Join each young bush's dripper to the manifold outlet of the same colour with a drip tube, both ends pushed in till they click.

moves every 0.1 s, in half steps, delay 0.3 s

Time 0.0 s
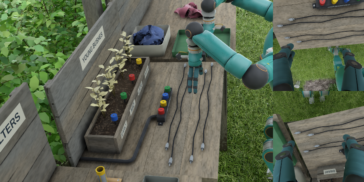C533 R570720680500600500462500407126t500425646i512574647m488574647e607674743 L541706582501600500538499593126t500575645i512426647m488426647e587678532

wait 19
R500492500e494512500 L500492500
R501476499e489518497 L501476499e501482499
R501460499501500501500e490510493 L503460500500500503500e500470500
R501448501e491500489 L503448500e496468501
R500452500e497492489 L501452499e494470503
R500464500500500500500e500488492 L500464500e496472501
R500470500e503488491 L499470501e496474501
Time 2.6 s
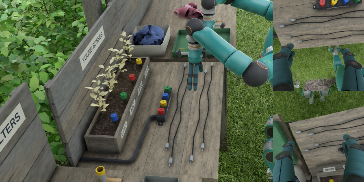C533 R570715680499600501462500407126t500425646i512574647m488574647e606676743 L541701582500600501537500593126t500575645i512426647m488426647e588674532

R500472500e504492490 L499472501e494478500
R499488501e504500490 L497486500500500497500e496480499
R497504500499500499500e501512493 L496504501e497492500
Re497514497
hold
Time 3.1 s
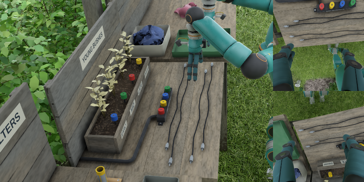C533 R570704680499600501462500407126t500425646i512574647m488574647e606673740 L542690582499600501538500593126t500575645i512426647m488426647e586667532

L501494499
hold
B500501500
B500504502
B500509504
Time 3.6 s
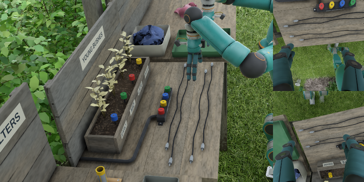C533 R570704680500600500462500407126t500425646i512574647m488574647e606675739 L541690582500600501538499593126t500575645i512426647m488426647e585666532

B501514505
B501519507
B501524508
B501527510
B501530511
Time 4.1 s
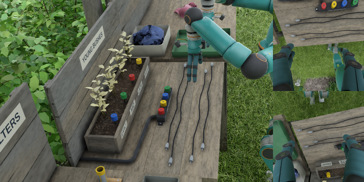C533 R568704676500600500463500407126t500425646i512574647m488574647e603675735 L540690578500600500537499593126t500575645i512426647m488426647e585666528

B501533512
B501535513
B501536513
B502536513
B502536513
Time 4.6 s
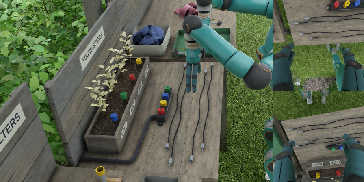C533 R561704658500600500467500406126t500425646i512574647m488574647e594675718 L537690559500600501533499594126t500575645i512426647m488426647e584666511

B501535513
R500500500 B501533513
B501531512
B501529511
B501525509
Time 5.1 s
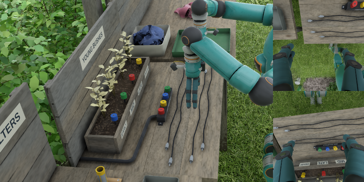C533 R552704634500600500472500404126t500425646i512574647m488574647e582675696 L533690533500600501528499596126t500575645i512426647m488426647e583666488

B501521507
B501516506
B500511505
B500506503
hold
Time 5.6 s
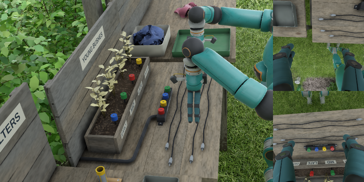C533 R547704615500600500476500403126t500425646i512574647m488574647e574675678 L532690514500600501524499597126t500575645i512426647m488426647e583666471

hold
R500502506500502500500t500502500i500498500m500498500 L494506506504494501500t500497500i500503500m500503500
R499504507t500511500i500489500m500489500e504490510 L487514507513488501500t500489500i500511500m500511500
R499508513500506500500t500512500i500488500m500488500e507486518 L479524510524478504500t500488500i500512500m500512500
R499510521500510500500t500511499i500489499m500489499e510488524 L473532516533468504500t500489500i500511500m500511500
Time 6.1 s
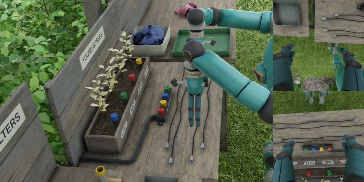C533 R546704611500600500476500403126t500425646i512574647m488574647e573675675 L532690510500600501524499597126t500575645i512426647m488426647e583666467

R499512530500512500500t500508499i500490499m500490499e515488531 L476532516534460499500t500492500i500511500m500511500
R498514537501514501500t500506500i500489500m500489500e519482538 L479530516534458497500t500494500i500511500m500511500
R498518542501518501500t500506500i500488500m500488500e522480541 L482530516534458494500t500495500i500511500m500511500
R497518547500520500500t500506500i500487499m500487499e525480543 L483530514535458492500t500494500i500511500m500511500
R495514548500520500500t500507500i500488495m500488495e526476539 L485526513534458491500t500493499i500511495m500511495
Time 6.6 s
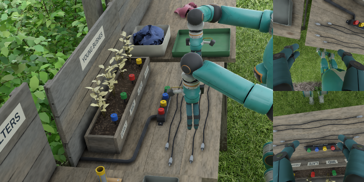C533 R545706616499600500470500405102t500439645i512559647m488559647e575672680 L526697514497597523499477597103t500561646i512441647m488441647e589664465

R497516550503520500500t500508500i500488489m500488489e525480535 L486526514532458489500t500492499i500511491m500511491
R497512550501520501500t500508500i500487486m500487486e523490533 L483524514532458489500t500492500i500513485m500513485
R497516550500522500500t500509496i500489489m500489489e522504535 L483526514534456488500t500491497i500512488m500512488
R495514548500522500500t500509492i500490494m500490494 L483522514532456489500t500491493i500511492m500511492
R497514550501520501500t500510489i500491498m500491498 L485524516531458488500t500491490i500510497m500510497
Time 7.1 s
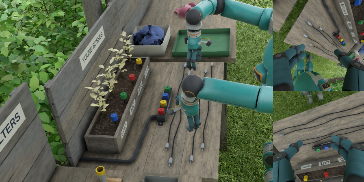C533 R544711629499600502453501412073t500449646i512539642m488539642e582666691 L521704519490586550460450577075t500551645i512459643m488459643e597659463

R497514550501520501500t500512487i500494499m500494499 L483524514531458488500t500488487i500506499m500506499
R497514550503520500500t500511491i500494500m500494500 L483524514529456487500t500489490i500505500m500505500
R495514548503520500500t500508495i500496500m500496500 L483522514531456485500t500491494i500505500m500505500
R497514550501522501500t500506499i500497500m500497500 L485522516531456485500t500494498i500504500m500504500
R497514550500522500500t500505500 L485520516529456487500t500495500
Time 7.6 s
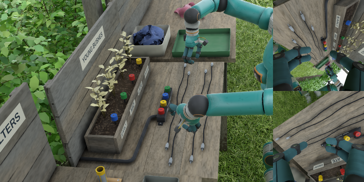C533 R544715643499600503436501423042t500465635i512524631m488524631e588668700 L516710524475570567429440536044t500536636i512475631m488475631e601656463

R497512550500520500500t500504500 L485520516528456485500t500493500
R497514550501520501500t500506498i500497498m500497498 L483520514528456485500t500494499i500502499m500502499
R495514548501520501500t500503500i500499500m500499500 L483520514527456484500t500497500i500499500m500499500
R495514548501520501500t500503499i500497499m500497499e522498518 L483518517527454484500t500498499i500503499m500503499
R495514551503522500500t500506497i500495498m500495498 L483518517527454484500t500500501i500499500m500499500
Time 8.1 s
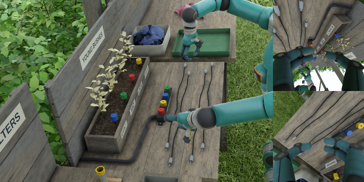C533 R543719656499600504422502437028t500475630i512520631m488520631e594670708 L511716528455555570415449486028t500525630i512480631m488480631e603655463

R495512551501522501500t500501500i500501500m500501500 L485518516527456484500
R497516550500520500500t500499501 L483518514527456481500
R498514548501520501500 L485516516527456481500
R497516550503520500500i500502501m500502501 L486516514525454483500
R495516548501520501500 L486514514525454483500t500500499
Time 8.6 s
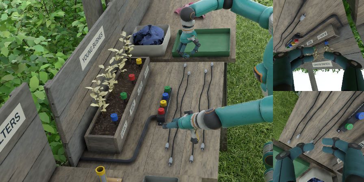C533 R542723670499600505411502454018t500482627i512516629m488516629e600671713 L506721532435548559425472440024t500521630i512481630m488481630e600659462

R495516548501520501500 L486514514525456480500
R497516550501520501500 L488512513525456480500
R497518547500520500500 L489514512524456478500
R497520547500520500500 L488512513522456477500
R497520547501520501500 L489512514522456477500
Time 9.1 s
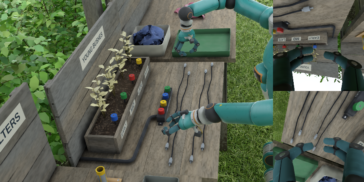C533 R541727684500600506404501472024t500479629i512520630m488520630e605673717 L502726536423549540455503411024t500521629i512480630m488480630e593666462

R497520547503520500500 L490514513521454476500
R497522547503520500500 L490518513521456473500
R497524544501520501500 L490522513519458471500
R497526544501518501500 L495530511516458469500
R498528542501518501500 L497536511515456467500
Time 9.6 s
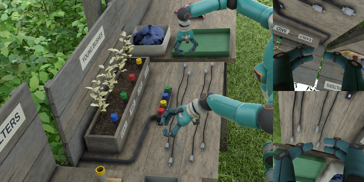C533 R540732697501600507400501491024t500479629i512520631m488520631e609675719 L499730539423561519499529404025t500521629i512480630m488480630e582675466

R498532540501516501500 L497536514514458469500
R498536537500514500500 L497538514512458467500
R498540531500514500500 L497538514511458466500
R498544526501512501500 L499538516509458467500e456522549
R498546523501508501500 L499538516509456467500
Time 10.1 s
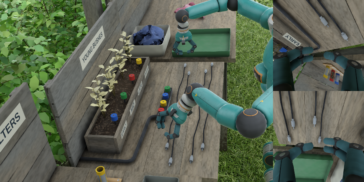C533 R539740709501600508400501509024t500479629i512520631m488520631e611678721 L498739542440580502546536419025t500521629i512480630m488480630e568685475

R499544518500508500500 L502538516509456467500
R499538516500508500500 L503538517508458469500
R499532513 L503538517505458469500
R499524510501504501500 L505534515504460470500
R499516507 L506526511502470477500
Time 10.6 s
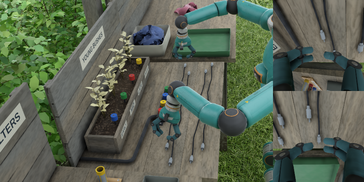C533 R539750715502600508402500518024t500479629i512520631m488520631e611684721 L498748546468594493580523445025t500521629i512480630m488480630e557692488

R499510504500502500500 L503516506503482486500
L500506503
hold
L500500500
R501500501 L500502500500500500500
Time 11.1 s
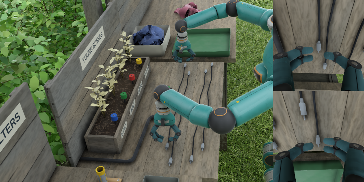C533 R538758718502600509403500523024t500479629i512520631m488520631e610686721 L500757550498600491597500477025t500521629i512480630m488480630e551698499

hold
R500502500 L500502500
R501514501 L501512504
R503528503e503504500 L503526508
R503538503 L503536508
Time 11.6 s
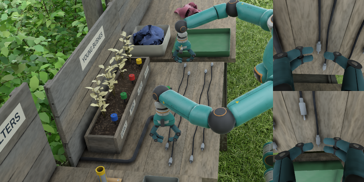C533 R538758718502600509403500523024t500479629i512520631m488520631e610687721 L500758550498600491598500478025t500521629i512480630m488480630e551698499

R501538501 L503538506
R503532500 L503530503
R500518500 L501518501
R501508501 L499508501
L499508501t500500501
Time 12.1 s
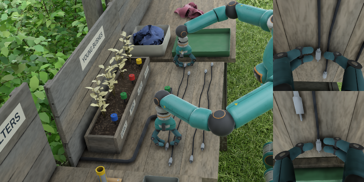C533 R539766719502600509403500523024t500479629i512520631m488520631e610689721 L501766552498600491598500478025t500521629i512480630m488480630e551702500

R500504500 Lt500500502
hold
Rt500505500i500497501m500496500 Lt500501502i500504500m500504500
Rt500506500i500496501m500495500
Rm500495500 Lt500501501i500505500m500505500
Rt500503500i500496501m500495500 Li500505500m500505500
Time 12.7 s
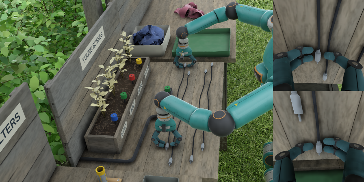C533 R539768719502600508403500523024t500479629i512519630m488520631e610690721 L501766552499600491598500478025t500521628i512480630m488480630e551703501

Rt500502500i500496501m500495500 Li500505500m500505500
Rt500502500i500496501m500495500 Li500505500m500505500
Rt500498500i500496501m500500499 Li500505500m500505500
Ri500496501m500501500 Li500505500m500505500
Ri500496501 Li500505500m500505500
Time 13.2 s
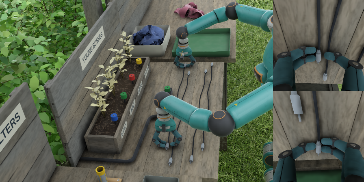C533 R539768719502600508403500523012t500485629i512514630m488513631e610690721 L501766552499600491598499478019t500522628i512486630m488486630e551703501

Ri500496501 Li500505500m500505500
Ri500496501 Li500505500m500505500
Rt500505498i500498499m500497498 Li500505500m500505500
Rt500514492i500492495m500490494 Li500505500m500505500
Rt500521486i500487490m500484490 Lt500493500i500503498m500503498
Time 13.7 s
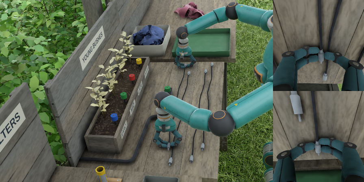C533 R539767719502600508403500523011t500483629i512509630m488513631e610690721 L501766552499600491598500478011t500522628i512494630m488494630e551703501

Rt500522485i500483489m500482489 Lt500484494i500509493m500509493
Lt500476487i500515488m500516488
R499498499499500501500m500482490 L499504501t500474485i500517487m500518487
R499486496497502503500 L499494504503498503500i500517488
R497468492493506507500t500520485i500482489m500481489 L499478507507496504500t500475484m500520486
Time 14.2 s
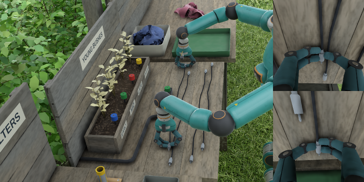C533 R539768719502600508403500523005t500487628i512508629m488511629e610690721 L501766552499600491598499478006t500520628i512497630m488496631e551703501

R492440476488512516500 L495450511517492505500t500475483i500519486m500521485
R489422459481518523500 L489424514528486508500t500475482i500520485m500522484e512468467
R485418444474524530500 L480414512537482511500e516466460
R482422435471526533500 L470414510543480510500e520474459
R480424431471526533500 L463416509545480510500
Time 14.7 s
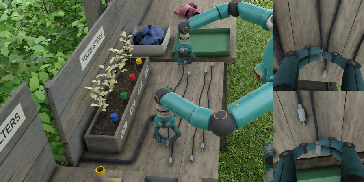C533 R538758715493600501405493530005t500487628i512508630m488511630e613687723 L500759554496600501598504483004t500517630i512497631m488495632e552701498

R479426430470528535500 L462416508547480512500
R479432427470528537500e538474509 L462420508546480513500
R477438423470528537500 L461424509544480512500
R474450420468528536500 L459428511544480512500
R474462417468528536500 L456436511547480512500
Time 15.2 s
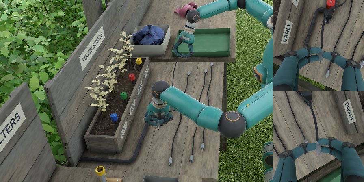C533 R532737696460590482421476557005t500487628i512508630m488511630e625680727 L491734558482590539598517506004t500517630i512497631m488495632e557694488

R477476417470528535500e496530501 L454446511544480512500
R477486414471526533500e483558500 L455454512541480512500
R474500414471524533500e469596492 L452466515540482511500
R471508414472524534500e460638478 L447472515538482512500
R470518416471526533500e455666457 L438488518540482511500
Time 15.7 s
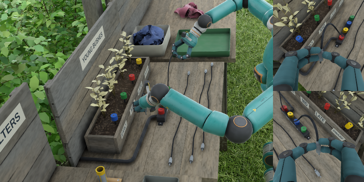C533 R524725673428564475448473581005t500487628i512508630m488511630e630680728 L479715561463565567593519533004t500517630i512497631m488495632e561696483

R469524414471528533500e453676430 L428502523544480512500
R467528413472528534500e460672403 L423514526544480512500
R466534414472528534500e471662383 L423526528541482512500
R462536424477524530500e489642373 L431532531534484511500
R459546441482518524500e509624370 L445546534526488508500
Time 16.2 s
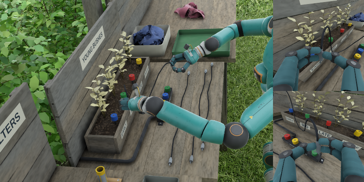C533 R516729649407533482476485596005t500487628i512508630m488511630e618716719 L461710566445532578583510554004t500517630i512497631m488495632e560707488

R462546461488514519500e523596384 L461542532516492507500
R471542484495508511500e521558420 L476538525509494503500
R480524495 L489520514
R492512500499500501500
R497502500499500501500 L499502501
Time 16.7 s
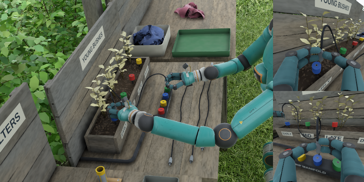C533 R506739634401510495495499600005t500487628i512508630m488511630e617753687 L446719573436509576576501565004t500517630i512497631m488495632e555723507

hold
hold
hold
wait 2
L500498497
hold
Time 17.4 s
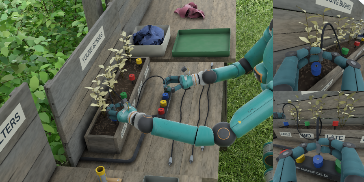C533 R503742634400507496496500600005t500487628i512508630m488511630e618756682 L444721575434507575575500566004t500517630i512497631m488495632e555724511

L500500500
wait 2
R500506497499500499500 L497502494500500506500
R499512496496500499500e509514479 L491504489499500510500
R499516496e515520473 L493508490
R499514499e512516479 L496506496500500503500
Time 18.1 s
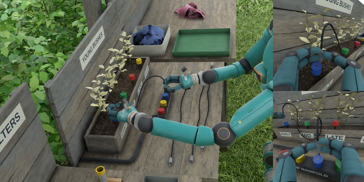C533 R503742634400507496496500600005t500487628i512508630m488511630e618756682 L444721575434507575575501566004t500517630i512497631m488495632e555724511

R499512499e510508487 L499506499
R500510500e506504494 L500506500
R500508500e504502496 L501508499
R500512500e504504496 L500514500
R500514500e504504496 L500514500
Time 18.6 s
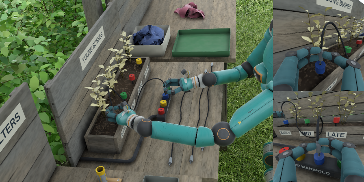C533 R503746633400507496496502600005t500487628i512508630m488511630e621759677 L443723573434504575575504566004t500517630i512497631m488495632e555726513

R500522500t500521484i500481488e508506494 L500522500
R500528500e508506494 L500530500
R500528500500500497500 L500540500497500497500
R500534500500502494500 L500546500496500496500
R499540501e514512486 L499552501494502494500
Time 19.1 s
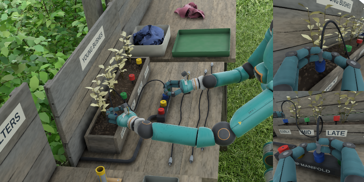C533 R503748633400507496496502600005t500487628i512508630m488511630e622760676 L443725573434504575575504566004t500517630i512497632m488495632e555727514

R499536501500500494500e512512487 L497554500t500474482i500521484m500524483
R499532501 L499544501
R499524501t500522484m500480487 L499532501496500496500
R499514501500502497500e510508490 L497516500497500497500
R497506503500502500500e508508489 L497506500499500499500
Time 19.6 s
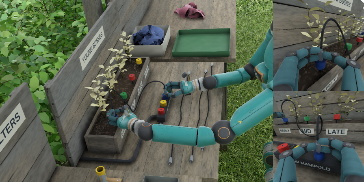C533 R503750633400507496496502600005t500488629i512508630m488511631e623761674 L443727573434504575575504565004t500517630i512497632m488494633e555726516

R497500503e504504496 L497500500500500500500
R499498501500500500500 L497498503
hold
L499498501
hold
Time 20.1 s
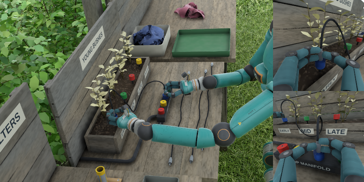C533 R503749633400508496497502600005t500488629i512508631m488511631e624762673 L443727573435505576576503565004t500517631i512497632m488494633e555727514

Lt500475481m500523483
Rt500516489i500487491m500485491 Lt500479485i500514488m500516487
Rt500504496i500500497m500497497 Lt500491494i500498495m500500494
Rt500493501i500510500m500507500 Lt500502499i500485498m500487497
Rt500491501i500512500m500509500 Lt500505501i500483499m500485498
Rt500491501i500513501m500510500 Lt500507501i500484500m500486499
Ri500506500m500505500 Lt500506501i500493501m500493501
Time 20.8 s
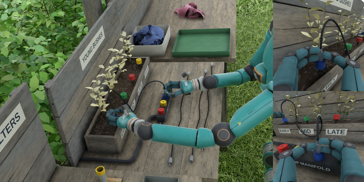C533 R503749633400507496497502600007t500487629i512509630m488512631e624762673 L443727573435505576576504565006t500516630i512494631m488493632e555727514

Rt500499500i500502500 Lt500502499m500498500
Lt500499499i500501500
R514500500501498499500i500499500m500499500 L508500494i500501500m500501500
R528496502503498497500 L518498481497500500500
R551488513510492490500 L532496458486504497500
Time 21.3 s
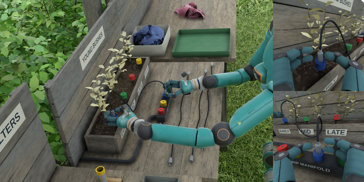C533 R503749633400507496496502600026t500478629i512521630m488521631e624762673 L443726573434505575576504565027t500523630i512479631m488479630e555727514

R568478521518484478500e511456607 L543492438476510493500
R568474530525476471500e496424634 L540492430466516489500
R562474537528472466500e483398636 L533496429459518485500
R550480546530470463500e480378628 L533498434456518485500
R539482552530470463500e484364612 L540500441456520485500
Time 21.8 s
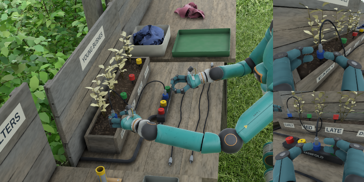C533 R514746635402516491490496599024t500479629i512520630m488520631e627758685 L449725564437513577578508562024t500521629i512480631m488480630e559725502

R532486559530470463500e489356595 L547506451456520485500
R528488563532472464500e496358574 L552510458454518487500
R521492567532472464500 L559518465453518485500
R517494569529472464500 L562514471456520485500
R516500570528472463500 L563522472456520485500
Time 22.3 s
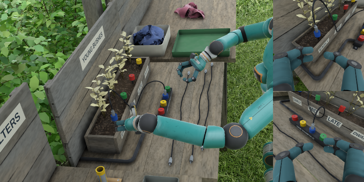C533 R528742650420555475456476587024t500479630i512520630m488520631e624725717 L462727547456555571590520539024t500521629i512480631m488480630e559708489

R516500570529472464500 L562522473454520487500
R518502568530472463500 L563526475453518485500
R518506568530472463500 L562528476454518484500e500470494
R517508566530470463500 L559528476456520485500
R517512566530470463500 L559532476456520485500
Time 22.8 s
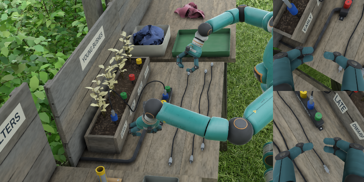C533 R534741669450584478428474564024t500479630i512520630m488520631e623698726 L480733538476585546597520513024t500521629i512480631m488480630e562698483

R515518565530472465500 L558540478456518485500
R515530562530472465500 L556554479457518487500
R512552551526476470500 L544566486466516489500
R508570535519482477500 L528574491476510491500
R505564521514488486500 L515562495486506495500
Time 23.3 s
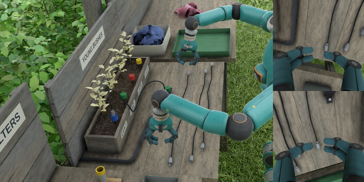C533 R540745688486599495407489536024t500479630i512520630m488520631e616692724 L497744531493599508599508489024t500521629i512480631m488480630e562693482

R502544510508494494500 L507540498491504497500
R503522503504498499500 L503518500
hold
R499502499500500500500 L500502500
hold
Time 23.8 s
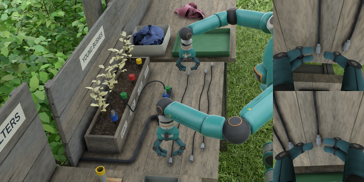C533 R542759695502600508403500523024t500479630i512520630m488520631e609697720 L502759528498600491598500481024t500521629i512480631m488480630e560698484

R500500500
hold
R500510500 L500510500
R497522500 L500522500
R497532500 L499532501
R499534499500502500500 L497534500
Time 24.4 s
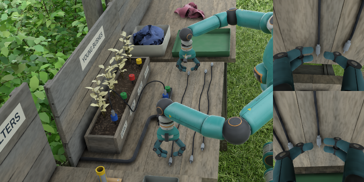C533 R542760695502600509403500522024t500479630i512520630m488520631e609698720 L503759529498600491598500481024t500521629i512480631m488480630e560698484

R501526499 L500528500
R500514500 L500516500
R500506500 L500506500
R500504500
hold
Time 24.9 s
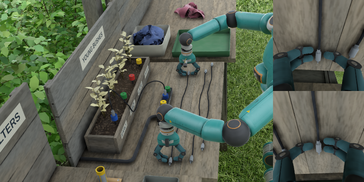C533 R541767695502600508403500523024t500479630i512520630m488520631e609701719 L502767529499600491598500481024t500521629i512480630m488480630e560702485

Ri500501501 Li500499502
Rt500503500i500498501m500497500 L503504500t500497500i500502502m500503500
Rt500504500i500496501m500495500 Lt500496500i500504501m500505500
Rt500504500 Lt500496500
Rt500504500i500496501m500495500 Lt500496500i500504501m500505500
Rt500503500i500496501m500495500 Li500504501m500505500
Rt500503500i500496501m500495500 Lt500497500m500505500
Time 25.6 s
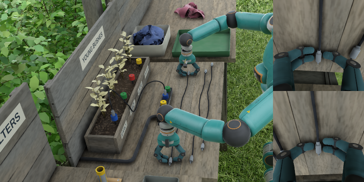C533 R541768695502600508403500523019t500482629i512517630m488517631e609702719 L502767529498600492598500481019t500518629i512483629m488483630e560702485

Rt500503500i500496501m500495500 Lt500497500i500504501m500505500
Rt500498500i500496501m500501500 Lt500502500i500504501m500499500
Ri500496501 Lm500499500
Rt500500499i500501500m500499499 Lt500501500i500499501m500501499
Rt500509495i500496497m500492496 Lt500491495i500503498m500508496
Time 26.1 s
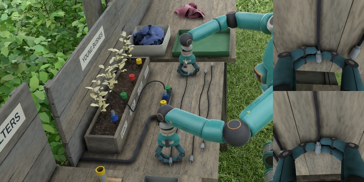C533 R541768695502600508403500523010t500485630i512512630m488512631e609702719 L502767529498600492598500481010t500515629i512488629m488488631e560702485

Rt500517490i500489493m500485492 Lt500483490i500510494m500515492
R500500500t500522485i500483490m500481488 L501502499t500478485i500516490m500519489
R500490497499502501500 L501488501503500500500m500518489
R500476494496504504500e507482507 L502472507507498501500i500516491m500519489
R496452487489510512500t500520486m500481488 L496444521518494504500t500480486
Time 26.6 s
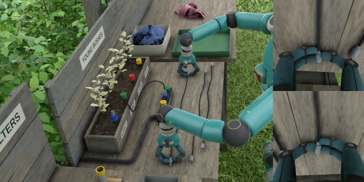C533 R541768695502600508403500523006t500487628i512510629m488511630e609702719 L502767529498600492598500481006t500513628i512490628m488489630e560702485

R493434479483516520500i500483490 L489422534527490507500i500516491
R490428473476520527500 L480414541533486506500i500517490e503470491
R487430471474524530500 L474416550535486506500e496474499
R482436469472524532500 L468418553538486506500
R484440468472524532500 L467420554540486508500
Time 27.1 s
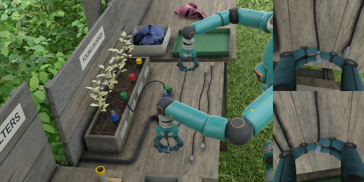C533 R540756691491600499406491533005t500488628i512509629m488511630e612697721 L501753534495600507599506487005t500512628i512490629m488489630e562698483

R482438469472526534500 L466418556540486508500t500480485m500520488
R484444468472526534500 L467422557540486508500
R482452466472526532500 L464428560540486508500
R481456468472526532500e533492509 L460432564541484509500
R479464464474524533500 L458442570541484509500
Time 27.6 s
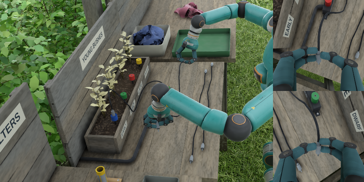C533 R535739682458589481422475558005t500488628i512509630m488511630e624692727 L492730550486590541599514504005t500512628i512490629m488489631e560694483

R479470461472524534500 L455448576544484509500
R478482457471524533500 L452462582544484509500
R476488455472526532500 L451472586544484509500
R474500452472526532500 L449488590543484510500
R471512450472526534500 L448502589541484509500
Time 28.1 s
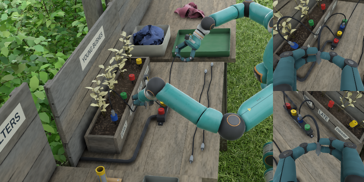C533 R528728672428565475447473580005t500488628i512509630m488511630e632693729 L481712570472566570596515524005t500512628i512490629m488489631e557698489

R468522450472526534500 L451510589540486508500e486552558
R466528448472526534500 L451516589538486509500
R464536448474526533500e494656391 L454520586536486509500
R461540451475526532500e500640376 L456524580531488508500
R458546463481520526500e505608383 L460530570527490507500
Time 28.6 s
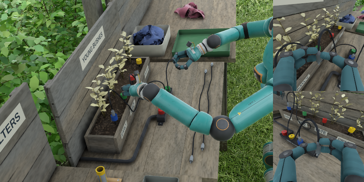C533 R521729659409537480472483594005t500488628i512509630m488511630e628722721 L468710592459536583591509541005t500512628i512490629m488489631e552710503

R460550475488514519500e507574404 L466542561520492505500
R467540488495508511500e503542433 L477538544513494504500
R479530496497504506500e501522462 L486532529507496501500
R490514499e500510483 L493520513
R497506500e499504496
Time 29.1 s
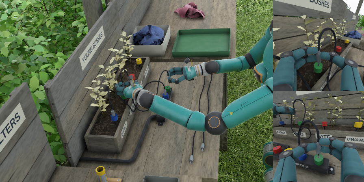C533 R509741648401509495495499600005t500488628i512509630m488511630e628754692 L455718614448509585585501552005t500512628i512490629m488489631e550723526

Re499500499
hold
hold
hold
L500502500
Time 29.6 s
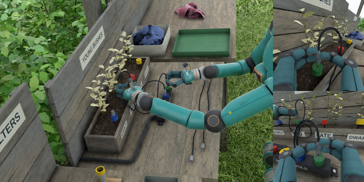C533 R507744648400507496496500600005t500488628i512509630m488511630e628758687 L453721616447507584585500553005t500512628i512490629m488489631e551725532

L500502500
L500502500
hold
hold
R499502499506500503500 L499506501493500507500
R499504499513500504500 L499510501488500513500
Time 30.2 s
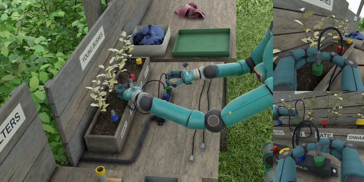C533 R507744648400507496496500600005t500488628i512509630m488511630e628758687 L453721616447507584585500553005t500512628i512490629m488489631e551725532

R500508500 L499510501492500509500
R499508501504502501500 L500508500
R499510501 L501510501
R500510500500500500500 L501512501
R500516500 L500516500
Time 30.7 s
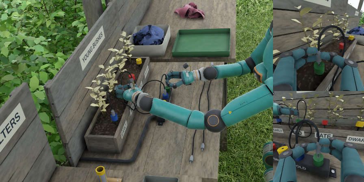C533 R507745648400506497496494600005t500488628i512509630m488511630e628758686 L453723616446509584584508553005t500512628i512490629m488489631e551725533

R500522500e506502497 L500524500
R500526500e506502500 L500534500499502499500
R500526500500500497500e506506497 L500538500497502497500
R499532501500500494500e507508493 L500548500496500496500
R499538501e507508493 L499554501494500494500
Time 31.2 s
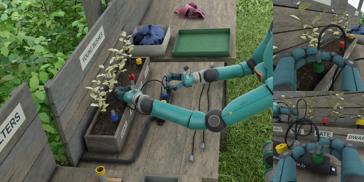C533 R507747648400504497497493600005t500488628i512509630m488511630e630759684 L453725616446508584584509553005t500512628i512490629m488489631e552726534

R499538501e508506494 L499550501
R497532503e507506496 L499546501
R499520501t500520485i500482489m500479487 L499532501497500497500
R499510501 L499516501499500499500
R499502501499500499500 L499508501501500499500
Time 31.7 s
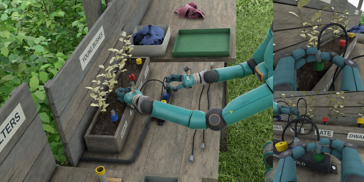C533 R507749648400505496496493600005t500488628i512509630m488511631e630759684 L453727616446509584584509553005t500512628i512490629m488489631e552726535

R499498501499500501500 L499502501
R499496501
hold
hold
Rt500518487i500484491m500482489 Lt500482487i500515491m500518489
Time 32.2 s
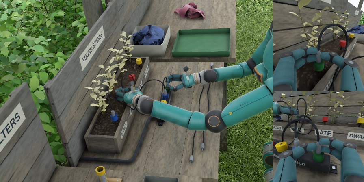C533 R507749648400506496496493600005t500488628i512509630m488511631e630759685 L453727616446509584584508553005t500512628i512490629m488489631e552726534

Rt500508494i500494495m500492494 Lt500492494i500505496m500508494
Rt500496500i500506500m500504499 Lt500504500i500494500m500495499
Rt500491502i500511501m500509500 Lt500509501i500490501m500491499
Rt500491502i500511501m500510500 Lt500510502i500489502m500490500
Rt500492501 L500502500t500508502
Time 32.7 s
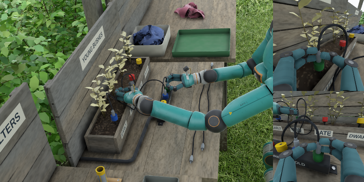C533 R507749648400505497496493600006t500487628i512510630m488511631e630759684 L453727616446509584584508553006t500512628i512490629m488489631e552726534

R500506500t500497500i500503500m500503500 Lt500503501i500497501m500497501
Rt500500499
R506502500501500499500t500501500i500499500m500499500 L504500493t500499500i500501500m500501500
R517500500 L512496481497502500500
R537494505506496494500 L522486460492504500500
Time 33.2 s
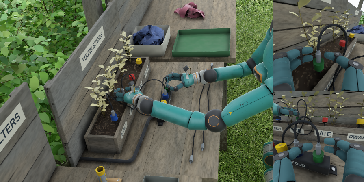C533 R507748648400505496496494600026t500478629i512521631m488521631e630759685 L453727616446509584584508553026t500522630i512479631m488479630e552726534

R558486512511490486500 L533472437483506498500
R567480520517484477500e514428613 L539458421473510493500
R563478527521480470500e500392630 L539450416464512491500
R554478533525476466500e492368623 L542456416460514489500e497422411
R550478537526474464500e495352606 L552468414460514489500e506426419
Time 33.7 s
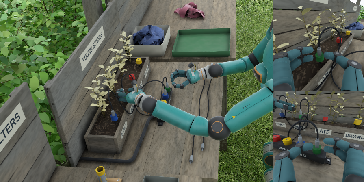C533 R514746649401511493492489599024t500479629i512520631m488520631e634756693 L458723608449515584586511550025t500522630i512480631m488480631e553725522

R547484540526474464500e500346586 L561482414459514491500
R546486542528476466500e503344566 L565490418459516491500
R545492543526476464500e508352547 L569502422460516489500
R542494546526476464500 L571508424460516489500
R541494547526476464500 L569514425460516489500
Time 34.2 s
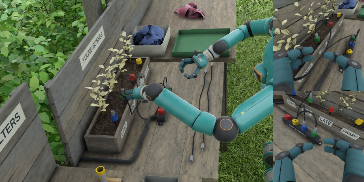C533 R531741659414546479463472589024t500479629i512520631m488520631e634721723 L474714583462552577593520532025t500521630i512480631m488480631e554707497

R542498549526478464500 L569524428460516489500
R541500547525478466500 L567532431460516489500
R542502546523476464500 L565538432460514489500
R542504546525476463500 L564544434462514491500
R540508544526476464500 L561550437462516491500
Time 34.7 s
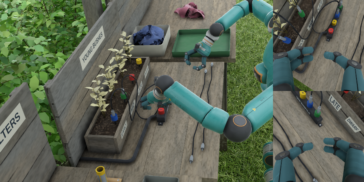C533 R544740672439576479436469570024t500479629i512520631m488520631e637688730 L493719562477580556597520511025t500521630i512480631m488480631e561695483

R539510543526474464500 L560554438460516489500
R539512543526474464500 L560556441460514489500
R540520544526476464500 L557562444462514491500
R540532544528478466500 L556568445463514492500
R533546535523480470500 L547574451467512494500
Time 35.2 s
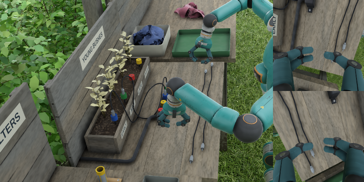C533 R556742685472595489413480546024t500479629i512520631m488520631e636681730 L511733543490597524599513491025t500521630i512480631m488480631e567690476

R522564524517484477500 L536582463473508493500e504514496
R512566514511490486500 L525574477482506496500
R507548507508494491500 L514552488489504497500
R503524503 L506528494
L501514499499500499500
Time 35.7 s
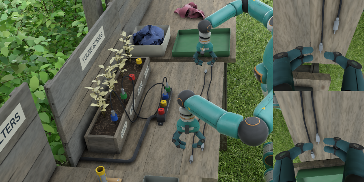C533 R565753694498600505404497528024t500479629i512520631m488520631e630686729 L523752530497600497598503479025t500521630i512480631m488480631e571691473

L500504500
hold
hold
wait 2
L500498500
hold
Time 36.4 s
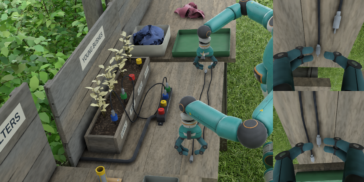C533 R566760695502600508403500525024t500479629i512520631m488520631e628689728 L525760528498600491597500477025t500521630i512480631m488480631e570694473

L500498500
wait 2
R499512499 L500512500
R499526499 L500524500500502500500
R499534499 L499534501
R499534499500498500500 L499534501
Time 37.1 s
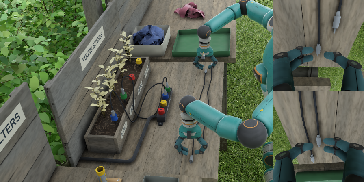C533 R566760695502600508403500525024t500479629i512520631m488520631e628689728 L525759528498600491597500477025t500521630i512480631m488480631e570694473

R499526499 L500526500
R500516500 L501514499
L500506500
hold
hold
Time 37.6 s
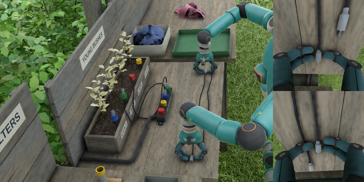C533 R565767695502600508403500524024t500478629i512520630m488520631e627694728 L524767529498600492597500476025t500521630i512480630m488480631e570698474

Rt500504500i500496501m500496500 Lt500496500i500503501m500504500
Rt500505500m500495500 Lt500495500i500504501m500505500
Ri500496501m500495500 Li500504501m500505500
Rt500504500i500496500m500495500 Lt500496500i500504501m500505500
Rt500504500i500495500m500495500 Li500504501m500505500
Rm500495500 Lt500497500i500504501m500505500
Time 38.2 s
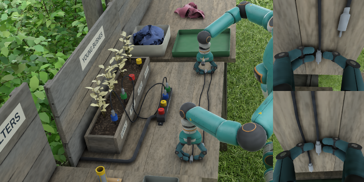C533 R565768695502600508403500525019t500481629i512517630m488517631e627694728 L524767529498600492597500476018t500518630i512483630m488483631e570698474

Rt500504500i500496501m500495500 Lt500497500i500504501m500505500
R500504500t500502500i500496501m500499500 Lt500502500i500504501m500499500
Rt500499500i500496501 Li500504501
Rt500500499i500500501m500499499 Lt500496497i500502499m500505497
Rt500510495i500494497m500492496 Lt500485491i500508495m500512493
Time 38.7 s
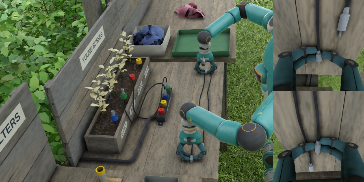C533 R566768695502600508403500525010t500484630i512511630m488511631e627694728 L524767529498600492597500476010t500515630i512488630m488488631e570698474

Rt500518489i500488492m500485491 Lt500478485i500513491m500518489
R501502499t500523484i500483489m500481488 L503500500t500478484i500516489m500519488
R500490497497502500500i500483489m500481488 L503488503501498501500t500480486i500516490
R496470493493504504500t500521485 L500472508507494504500
R486442492486508512500i500483489m500481488 L499448521517490508500t500480485i500517490m500520488
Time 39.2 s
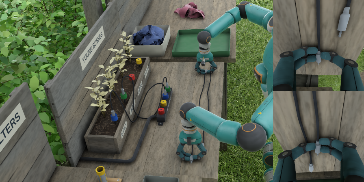C533 R566768695502600508403500525006t500486628i512509630m488510630e627694728 L524767529498600492597500476006t500512628i512490629m488489630e570698474

R473422493479512519500t500521485e528452508 L499430535526484511500
R460414498475516523500m500480488 L494424550531478514500
R449414504471518525500 L488428558537476516500
R444418507468516525500 L486432564539476518500
R441416507469516526500 L486430567539474518500
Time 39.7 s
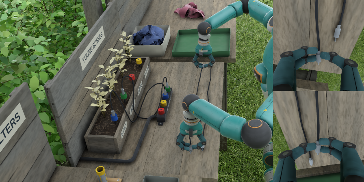C533 R561754693492600496405493532005t500487628i512508630m488510630e631687729 L524754535491599506599510487005t500512628i512491629m488489630e573692471

R441418507469518526500 L486434567540474519500
R439422508469518526500 L486440570541474520500
R435426510468518527500 L484448574541474520500
R428430508468518527500 L482456577541474518500
R422440509467520529500 L482466580541474518500e480538515
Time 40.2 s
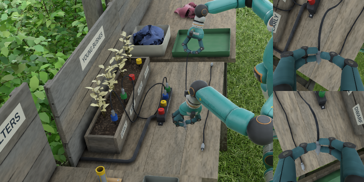C533 R545731694466590472415484551005t500487628i512508630m488510631e636680730 L520735553470588536595525517005t500512628i512491630m488489630e576687468

R415448510465520530500e480520498 L482476582541472520500
R411460512465520530500 L483488587541472520500
R407470510467520529500 L482500588541474520500
R403488509467520529500 L479512591541474520500
R401500508469520529500 L481520592541472520500
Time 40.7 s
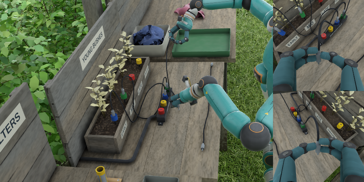C533 R523713696438565456431482570005t500487628i512508630m488510631e634683730 L515725575445563555582527551005t500512628i512491630m488489630e572696472

R403510509471520527500 L479524591540472519500
R404514508472518526500 L480530587537474519500e525626613
R408522503472516523500 L478534581533476518500
R414526500475514523500 L477536575531480516500
R425536494481512517500 L473542560526484514500
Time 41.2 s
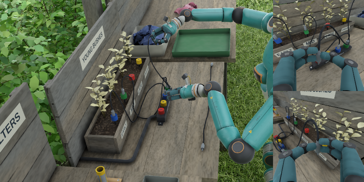C533 R495710699417532454449490585005t500487628i512508630m488510631e620699725 L509728601423530556562514577005t500512628i512491630m488489630e568733495

R438542490485510513500 L470546546517488511500
R456538488492508509500 L475540529510492507500e525524543
R474534489496504504500 L483530514
R490514493 L490514504501498501500
hold
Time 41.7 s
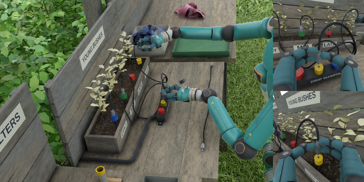C533 R476717699409510459459499591005t500487628i512508630m488510631e602717709 L502737616413509548548502587005t500512628i512491630m488489630e579755521

hold
hold
hold
hold
L500500500
R500502500 L500502500
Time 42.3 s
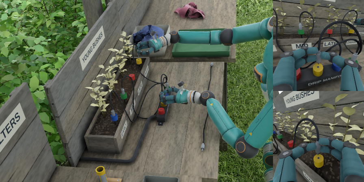C533 R472721697408507461460500592005t500487628i512508630m488510631e599720704 L500741618412507546547500588005t500512628i512491630m488489630e581756524

R499512499507500501500 L499510501494500500500
R497522497513500504500 L499516501490500502500
R497518497 L499514501492500503500
R499512499 L499510501
R500508500 L500508500
R500512500 L500510500
R500516500 L500516500
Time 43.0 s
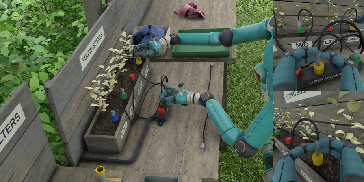C533 R472724697408508461460494592005t500487628i512508630m488510631e598721702 L500744619412508546547505588005t500512628i512491630m488489630e581756524

R500524500501502499500 L500524500
R500532500 L500530500499500496500
R500538500501500496500 L499530499e501504496
R499546501 L499536499
R497552500501498493500 L497542500497500494500
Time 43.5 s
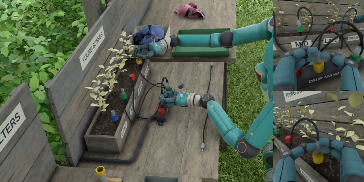C533 R472727696408508462461494592005t500487629i512508630m488510631e598723701 L500746619412508546547506588005t500512628i512491630m488489630e582757525

R497546500t500522484i500482489 L497542500
R499544501503500494500 L497532500
R499530501501500496500 L497522500
R499514501501500499500e509502508 L497512500499498499500
R499506501500500500500e507498510 L497506500
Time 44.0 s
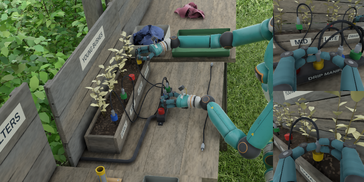C533 R472729696408508461461494592005t500487629i512508630m488510631e597723700 L500748619412508547547505588005t500512629i512491630m488489631e582757525

R499500501499500501500 L497500500500500500500
L497498500
R499500501i500481488m500479486
hold
hold
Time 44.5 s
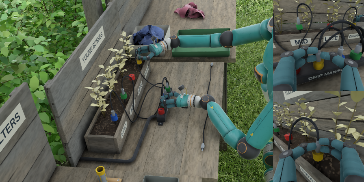C533 R472729696408508461461494592005t500487629i512508630m488510631e598723702 L500748619412509546547505588005t500512629i512491630m488489631e582758524

Rt500520486i500484490m500482488 Lt500481486i500515491m500518489
Rt500510493i500495495m500493494 Lt500491494i500505496m500508495
Rt500497500i500507499m500506498 Lt500504500i500493500m500495499
Rt500492502i500512501m500510500 Lt500509501i500489501m500491500
Rt500491502i500512501m500511500 Lt500510501i500489501m500490500
Rt500492501i500508501m500508501 Lt500508501
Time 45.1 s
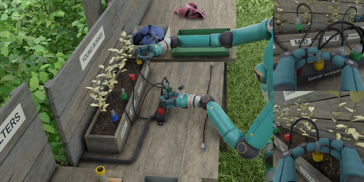C533 R472729697408508461461494592005t500487629i512508630m488510631e598723702 L500748619412509546547506588005t500512629i512491630m488489631e582757524

Rt500497499i500503500m500503500 Lt500503500i500497500m500497500
R500502497t500500499 Lt500499500
R507500501m500499500 L507502496t500499500i500501500m500501500
R520498508501500499500t500501500 L520500491499500499500
R541494523507496493500 L533492477491506495500e495490459
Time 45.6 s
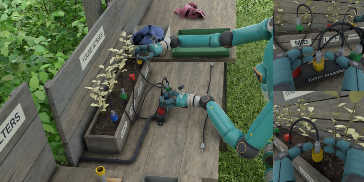C533 R472728697408508461461494592026t500477630i512521630m488521631e598723702 L500748619412509546547506588026t500522629i512479631m488479631e582757524

R564490540515492487500 L549480458481512490500e477468423
R579490551522488480500 L554474444471518486500e460442403
R583494555528482474500 L548474438463524481500
R587498551533480468500 L538476434459528477500
R593506536535480467500 L531480433459528477500
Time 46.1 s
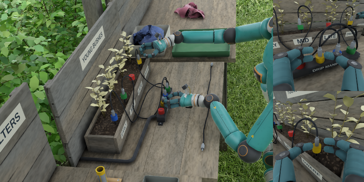C533 R480727702410515460458490590025t500479629i512520630m488520631e607720711 L507746613414515549551510585025t500522629i512480631m488480631e581755515

R599510521535480467500 L530484432457528478500
R602512509533480468500 L528488430457528478500e470372427
R600514502533480468500 L527492429457526478500e482372438
R599516498533482468500 L525496427457526478500e493386449
R599518498533482468500 L525496427459528477500
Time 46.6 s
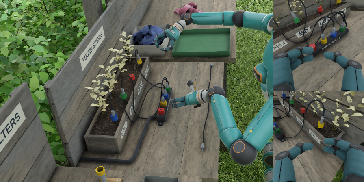C533 R506728712427552456439480577025t500479629i512520630m488520631e622703725 L518741596434549556573527563025t500522629i512480631m488480631e568728490

R600522497532480467500 L527500429459526477500
R599520498532480470500e538450506 L526500430459526477500
R598526500532482470500e535454504 L527506432459526477500
R598526497532482470500e530462501 L527508432459526477500
R596526495533480468500e524468501 L527508432459528477500
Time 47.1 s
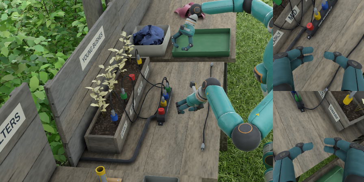C533 R535733713454582467421479558025t500479629i512520630m488520631e636687730 L526740576459580544590530530025t500522629i512480631m488480631e567699477

R595534497532482467500e518476498 L527516434459528477500
R590546495531482468500 L527528434457526478500
R578558497526484473500 L523544444463524481500
R558568497522488480500 L515562459470520485500
R537570496515492484500 L512570473479514491500
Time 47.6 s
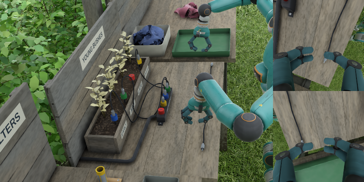C533 R562742713484598490408489538025t500479629i512520630m488520631e645677730 L534743556485598516599516496025t500522629i512480631m488480631e567689476

R518554498508496491500 L507552487489506495500
R508532500503498497500 L503528494494502497500
R503512500501498499500 L501512499
hold
hold
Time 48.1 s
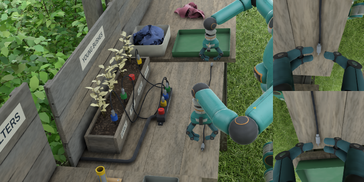C533 R577758713502600508404500527025t500479629i512520630m488520631e644681731 L539758545498600492598500478025t500522629i512480631m488480631e565695479

hold
hold
R499510499 L500512500
R499524499499502501500 L500524500
R499532499 L500532500
R499532499 L501534501500502500500
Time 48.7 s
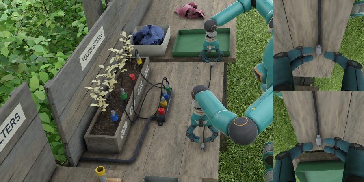C533 R577760713503600509404500526025t500479629i512520630m488520631e644682731 L539759545498600492598500478025t500522629i512480631m488480631e564695479

R500526500 L501526501
R500514500 L500514500
R500506500 L499506499
hold
Ri500500501
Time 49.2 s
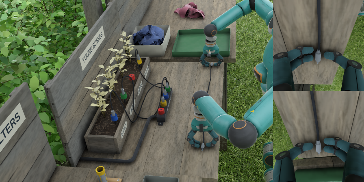C533 R577767712502600508404500527025t500479629i512520630m488520631e643686731 L539767545498600491597500477025t500522629i512480630m488480631e564699480

Li500499502
Rt500504500i500497501m500496500 Lt500496500i500503501m500504500
Rt500505500i500496501m500495500 Li500504501m500505500
Ri500496501m500495500 Lt500495500m500505500
Rt500503500i500496501m500495500 Lt500496500i500504501m500505500
Rt500503500i500496501m500495500 Li500504501m500505500
Ri500496501m500495500 Lt500497500m500505500
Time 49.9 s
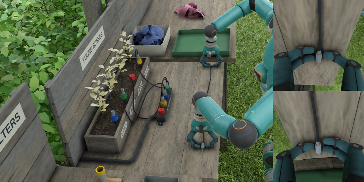C533 R577768712502600508404499527020t500481629i512518630m488517631e643686731 L539767545498600492597500477019t500519629i512483629m488482631e565700480

Rt500503500i500496501m500495500 Lt500497500i500504501m500505500
Rt500498500i500496501m500500499 Lt500502500i500504501m500499500
Ri500495500m500501499 Li500504501
Ri500495500 Lt500496498i500502500m500505498
Ri500495500 Lt500486492i500507496m500512494
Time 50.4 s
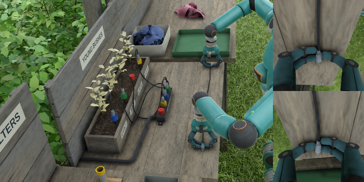C533 R577768712502600508404499527010t500485630i512513630m488512631e643686731 L539767545498600492597500477010t500515629i512488630m488488631e565700480

Rt500506498i500498499m500496499 Lt500479486i500512492m500518489
Rt500515492i500493495m500489494 Lt500478484i500516489m500519487
Rt500522486i500486490m500483490 L503502500t500479485i500516490m500519488
R501498499t500522484i500483489m500481489 L503500500
R499484496496502501500 L501492501501498501500m500520488
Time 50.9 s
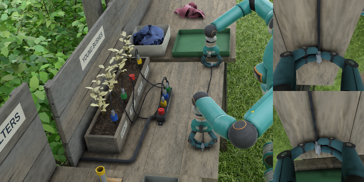C533 R577768712502600508404500527010t500483629i512508630m488512630e643686731 L539767545498600492597500477006t500513628i512491629m488489630e565700480

R494466492493504504500 L500480506506496503500i500517490
R483442483487506510500t500521485 L499462513511492505500
R467426477479510516500i500482489 L498446517517488508500
R451420473475512517500 L491436524524484512500
R440422470473512519500t500521484m500480488 L484436531531480514500
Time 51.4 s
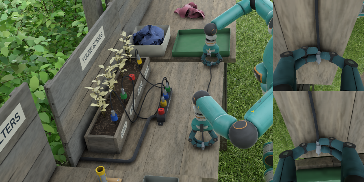C533 R577765712501600506404499528005t500487628i512508629m488511630e644684731 L539766546497600493598501478005t500512628i512491629m488489630e565699479

R433424469473510519500 L479438533534478516500
R431426467473510519500e483496498 L478442532534478516500e525464477
R431428467472512520500 L477444533534478516500
R430430469474512522500 L475444534534478516500
R429434467474512522500 L475448534534478516500
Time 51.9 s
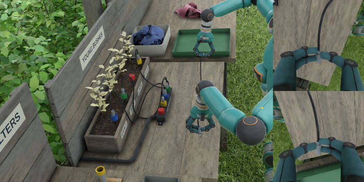C533 R562743703484597484408491539005t500487629i512508630m488511630e644679731 L536749553485598516599516497005t500512628i512491629m488490630e570690473

R424438466472512520500 L475454534534478516500
R421444463472512520500 L475460534536478515500
R419450461472514520500 L472464537534478516500
R414456459471514522500 L472470540534478516500
R412466459472512523500 L471478542534478516500
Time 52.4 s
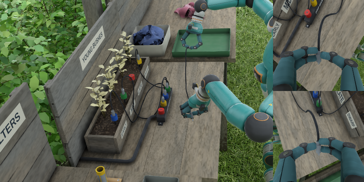C533 R542724693463585463416486552005t500487629i512508630m488511630e637681730 L529734563465585540593527525005t500512628i512491629m488490630e575685469

R409474457472512523500 L470486543536478518500
R409482457471514522500 L470494546536478518500
R407490455471514522500 L468502547534478516500
R406498457474512522500e444544469 L467508549534478516500
R406506454475512520500 L464518552533476518500
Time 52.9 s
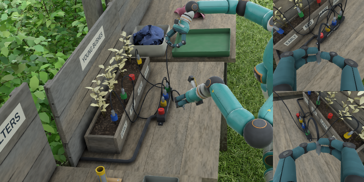C533 R518712682442564449426485565005t500487629i512508630m488511630e623691727 L521726575444562555581527552005t500512628i512491629m488490630e574693470

R407512455475512520500 L463524553533476518500
R411516456475512520500 L461528554533478518500
R413518458476512519500 L460532553533478518500e528618583
R417518459478512517500 L463534550531480516500
R421520461479512516500 L464536546526484514500
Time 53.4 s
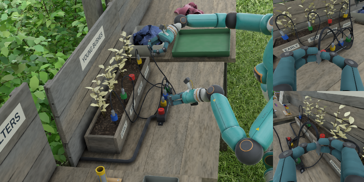C533 R491711669426537443436491576005t500487629i512508630m488511630e606704716 L511728589425534557564516575005t500512628i512491629m488490630e571725484

R430532463482510513500 L467542535519488510500
R440540467486508512500 L471542525511492508500
R457540475490504507500 L478532515506494506500
R476530485494502506500 L485520507
R490516493 L493510504
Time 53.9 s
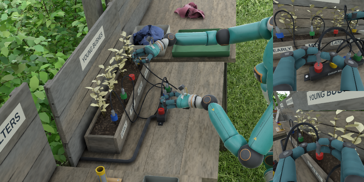C533 R469716658417513445445498583005t500487629i512508630m488511630e591718697 L500737601413511549549502587005t500512628i512491629m488490630e580751506

R497508497500502500500 L499502501501500501500
hold
hold
hold
hold
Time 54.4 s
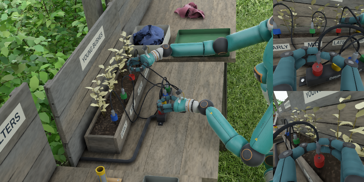C533 R462723654416507447447500585005t500487629i512508630m488511630e586723685 L496742603412507547547501588005t500512628i512491629m488490630e583755512

L500500500
hold
hold
hold
hold
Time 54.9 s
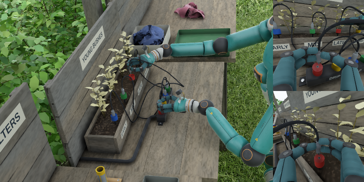C533 R462723654415507447447500585005t500487629i512508630m488511630e586723686 L496742603412506547547500588005t500512628i512491629m488490630e583755512

hold
R501506501501500496500 L499506499491500497500
R500510503503500494500 L499510499484500496500
R500508503 L500508500489500497500
R500508500501500499500 L500508500
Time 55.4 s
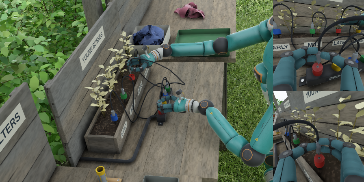C533 R462723654415507447447500585005t500487629i512508630m488511630e586723686 L496743603412507547547501588005t500512628i512491629m488490630e583755512

R501510499 L500508500
R500512500 L500512500
R500518500 L500516500
R500524500 L500524500
R500532500500500497500 L500530500
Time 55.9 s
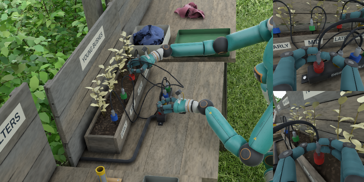C533 R462725655416510447447500585005t500487629i512508630m488511630e587723686 L496745603412512546547506588005t500512628i512491629m488490630e581753511

R499540499501500496500 L499534499499500496500
R499546499503500494500 L499536499
R499554501 L497542500497500494500
R497548500503500494500 L497542500
R497544500 L496538499
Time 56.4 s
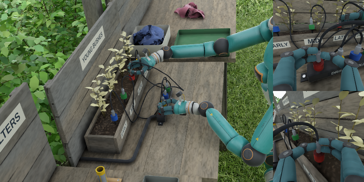C533 R463728655415510447447500585005t500487629i512508630m488511631e586724684 L496747603412510546547506588005t500512628i512491629m488489631e583755511

R499530501501498496500 L497522500
R499514501499498499500 L497512500500498497500t500479484m500521487
R499504501 L496506501
R500500500499500501500 L497500500500500500500e497496497
R499498499 L497500500e497496497
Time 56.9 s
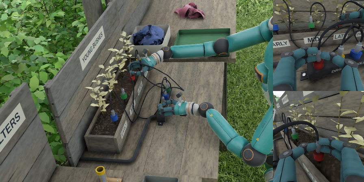C533 R463729655416511447447500585005t500488628i512508630m488511631e586724684 L496748603412512546547506588005t500512629i512491629m488489631e583755511

L497500500e500498500
Le501498501
hold
hold
Rt500515489i500488492m500487491 Lt500485489i500511493m500514491
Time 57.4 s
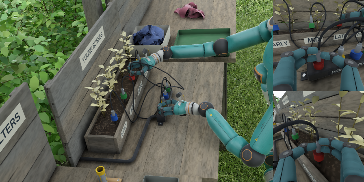C533 R463729655416510447447500585005t500488629i512508630m488511631e586724685 L496748603412512546547506588005t500512629i512491629m488489631e583755511

Rt500502498i500501498m500499497 Lt500498497i500499499m500501497
Rt500492502i500511501m500508500 Lt500508501i500490501m500492500
Rt500491502i500512500m500509500 Lt500509501i500489501m500490500
Rt500491502i500512501m500509500 Lt500509501i500489501m500490500
Rt500496500i500505500m500505500 Lt500505501i500495501m500495500
Rt500499499m500501500 Lt500501500m500499500
R503504503t500501499 L503502500i500501500
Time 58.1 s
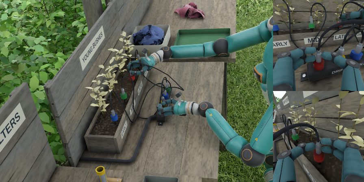C533 R462728655416510447447500585017t500482630i512515630m488516630e586724684 L496748603412511546547506588016t500518629i512484630m488484630e583755511

R513500510501500499500i500499500e513500524 L508500497i500501500
R527494518504500499500e526500545 L517496491
R547478534508496494500e538486570 L534490480496502499500
R563462550514490488500e546464588 L545486468490506496500
R570452557521486484500e546440591 L547480454484512490500
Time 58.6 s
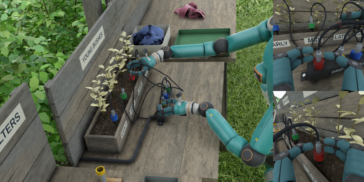C533 R463728655416510447447500585025t500479629i512521630m488520630e588724686 L497748603412512546547506588025t500522629i512480631m488480630e584755511

R573454557527486481500 L544474440477518486500
R579460554527486481500 L534472430471522486500e467388390
R587472551527484481500 L524476426469522484500e468362392
R593484548525484483500 L513482423469522484500e480348403
R594486546525486483500 L507484421469524484500
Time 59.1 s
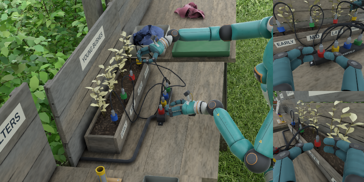C533 R480719668422528444440493580024t500479629i512520630m488520630e599713708 L508743593417522552555513582025t500521629i512480631m488480630e582745493

R596492545524486481500 L504488418470522482500
R594492543522486483500 L500486417470522482500
R596496542522488483500 L497490417469522484500
R596498542521488484500 L494490417470522485500
R593498539521486484500 L496490418471520484500
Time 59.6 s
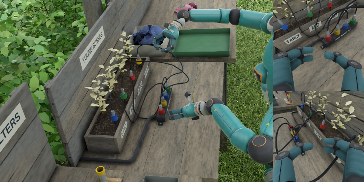C533 R506714681436554445429487569024t500479629i512520630m488520630e616698723 L513739571434549557574526563025t500521629i512480631m488480630e579705469

R587498537521488484500e560450516 L496490424474518484500
R587498537520488485500 L497492431476518485500
R587498537520488485500 L500494436477518486500
R568498530517492488500 L501494453481514490500
R544500520511494491500 L501498470489510492500
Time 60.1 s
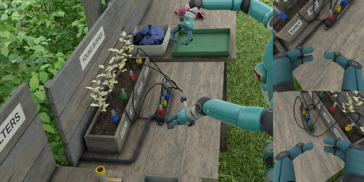C533 R532714692451573452420485558024t500479629i512520630m488520630e633686730 L511736549453572551587529540025t500521629i512480631m488480630e586675464

R521502509 L500500486
R506500503 L499500496499502499500
hold
hold
hold
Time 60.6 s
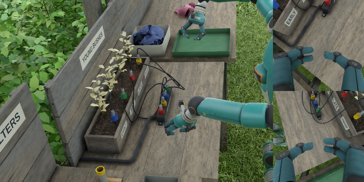C533 R548714699461582459415485550024t500479629i512520630m488520630e645676730 L511735538464582545593526526025t500521629i512480631m488480630e588671463

hold
hold
hold
hold
hold
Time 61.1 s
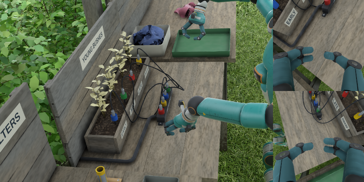C533 R548714699461582458415486550024t500479629i512520630m488520630e644676730 L511735538464582545593526526025t500521629i512480631m488480630e588671463

hold
hold
hold
hold
hold
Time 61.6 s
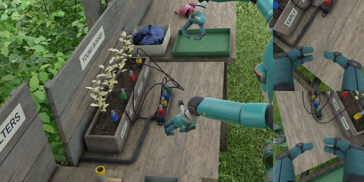C533 R548714699461582458415486550024t500479629i512520630m488520630e644676730 L511735538464582545593526526025t500521629i512480631m488480630e588671463

done
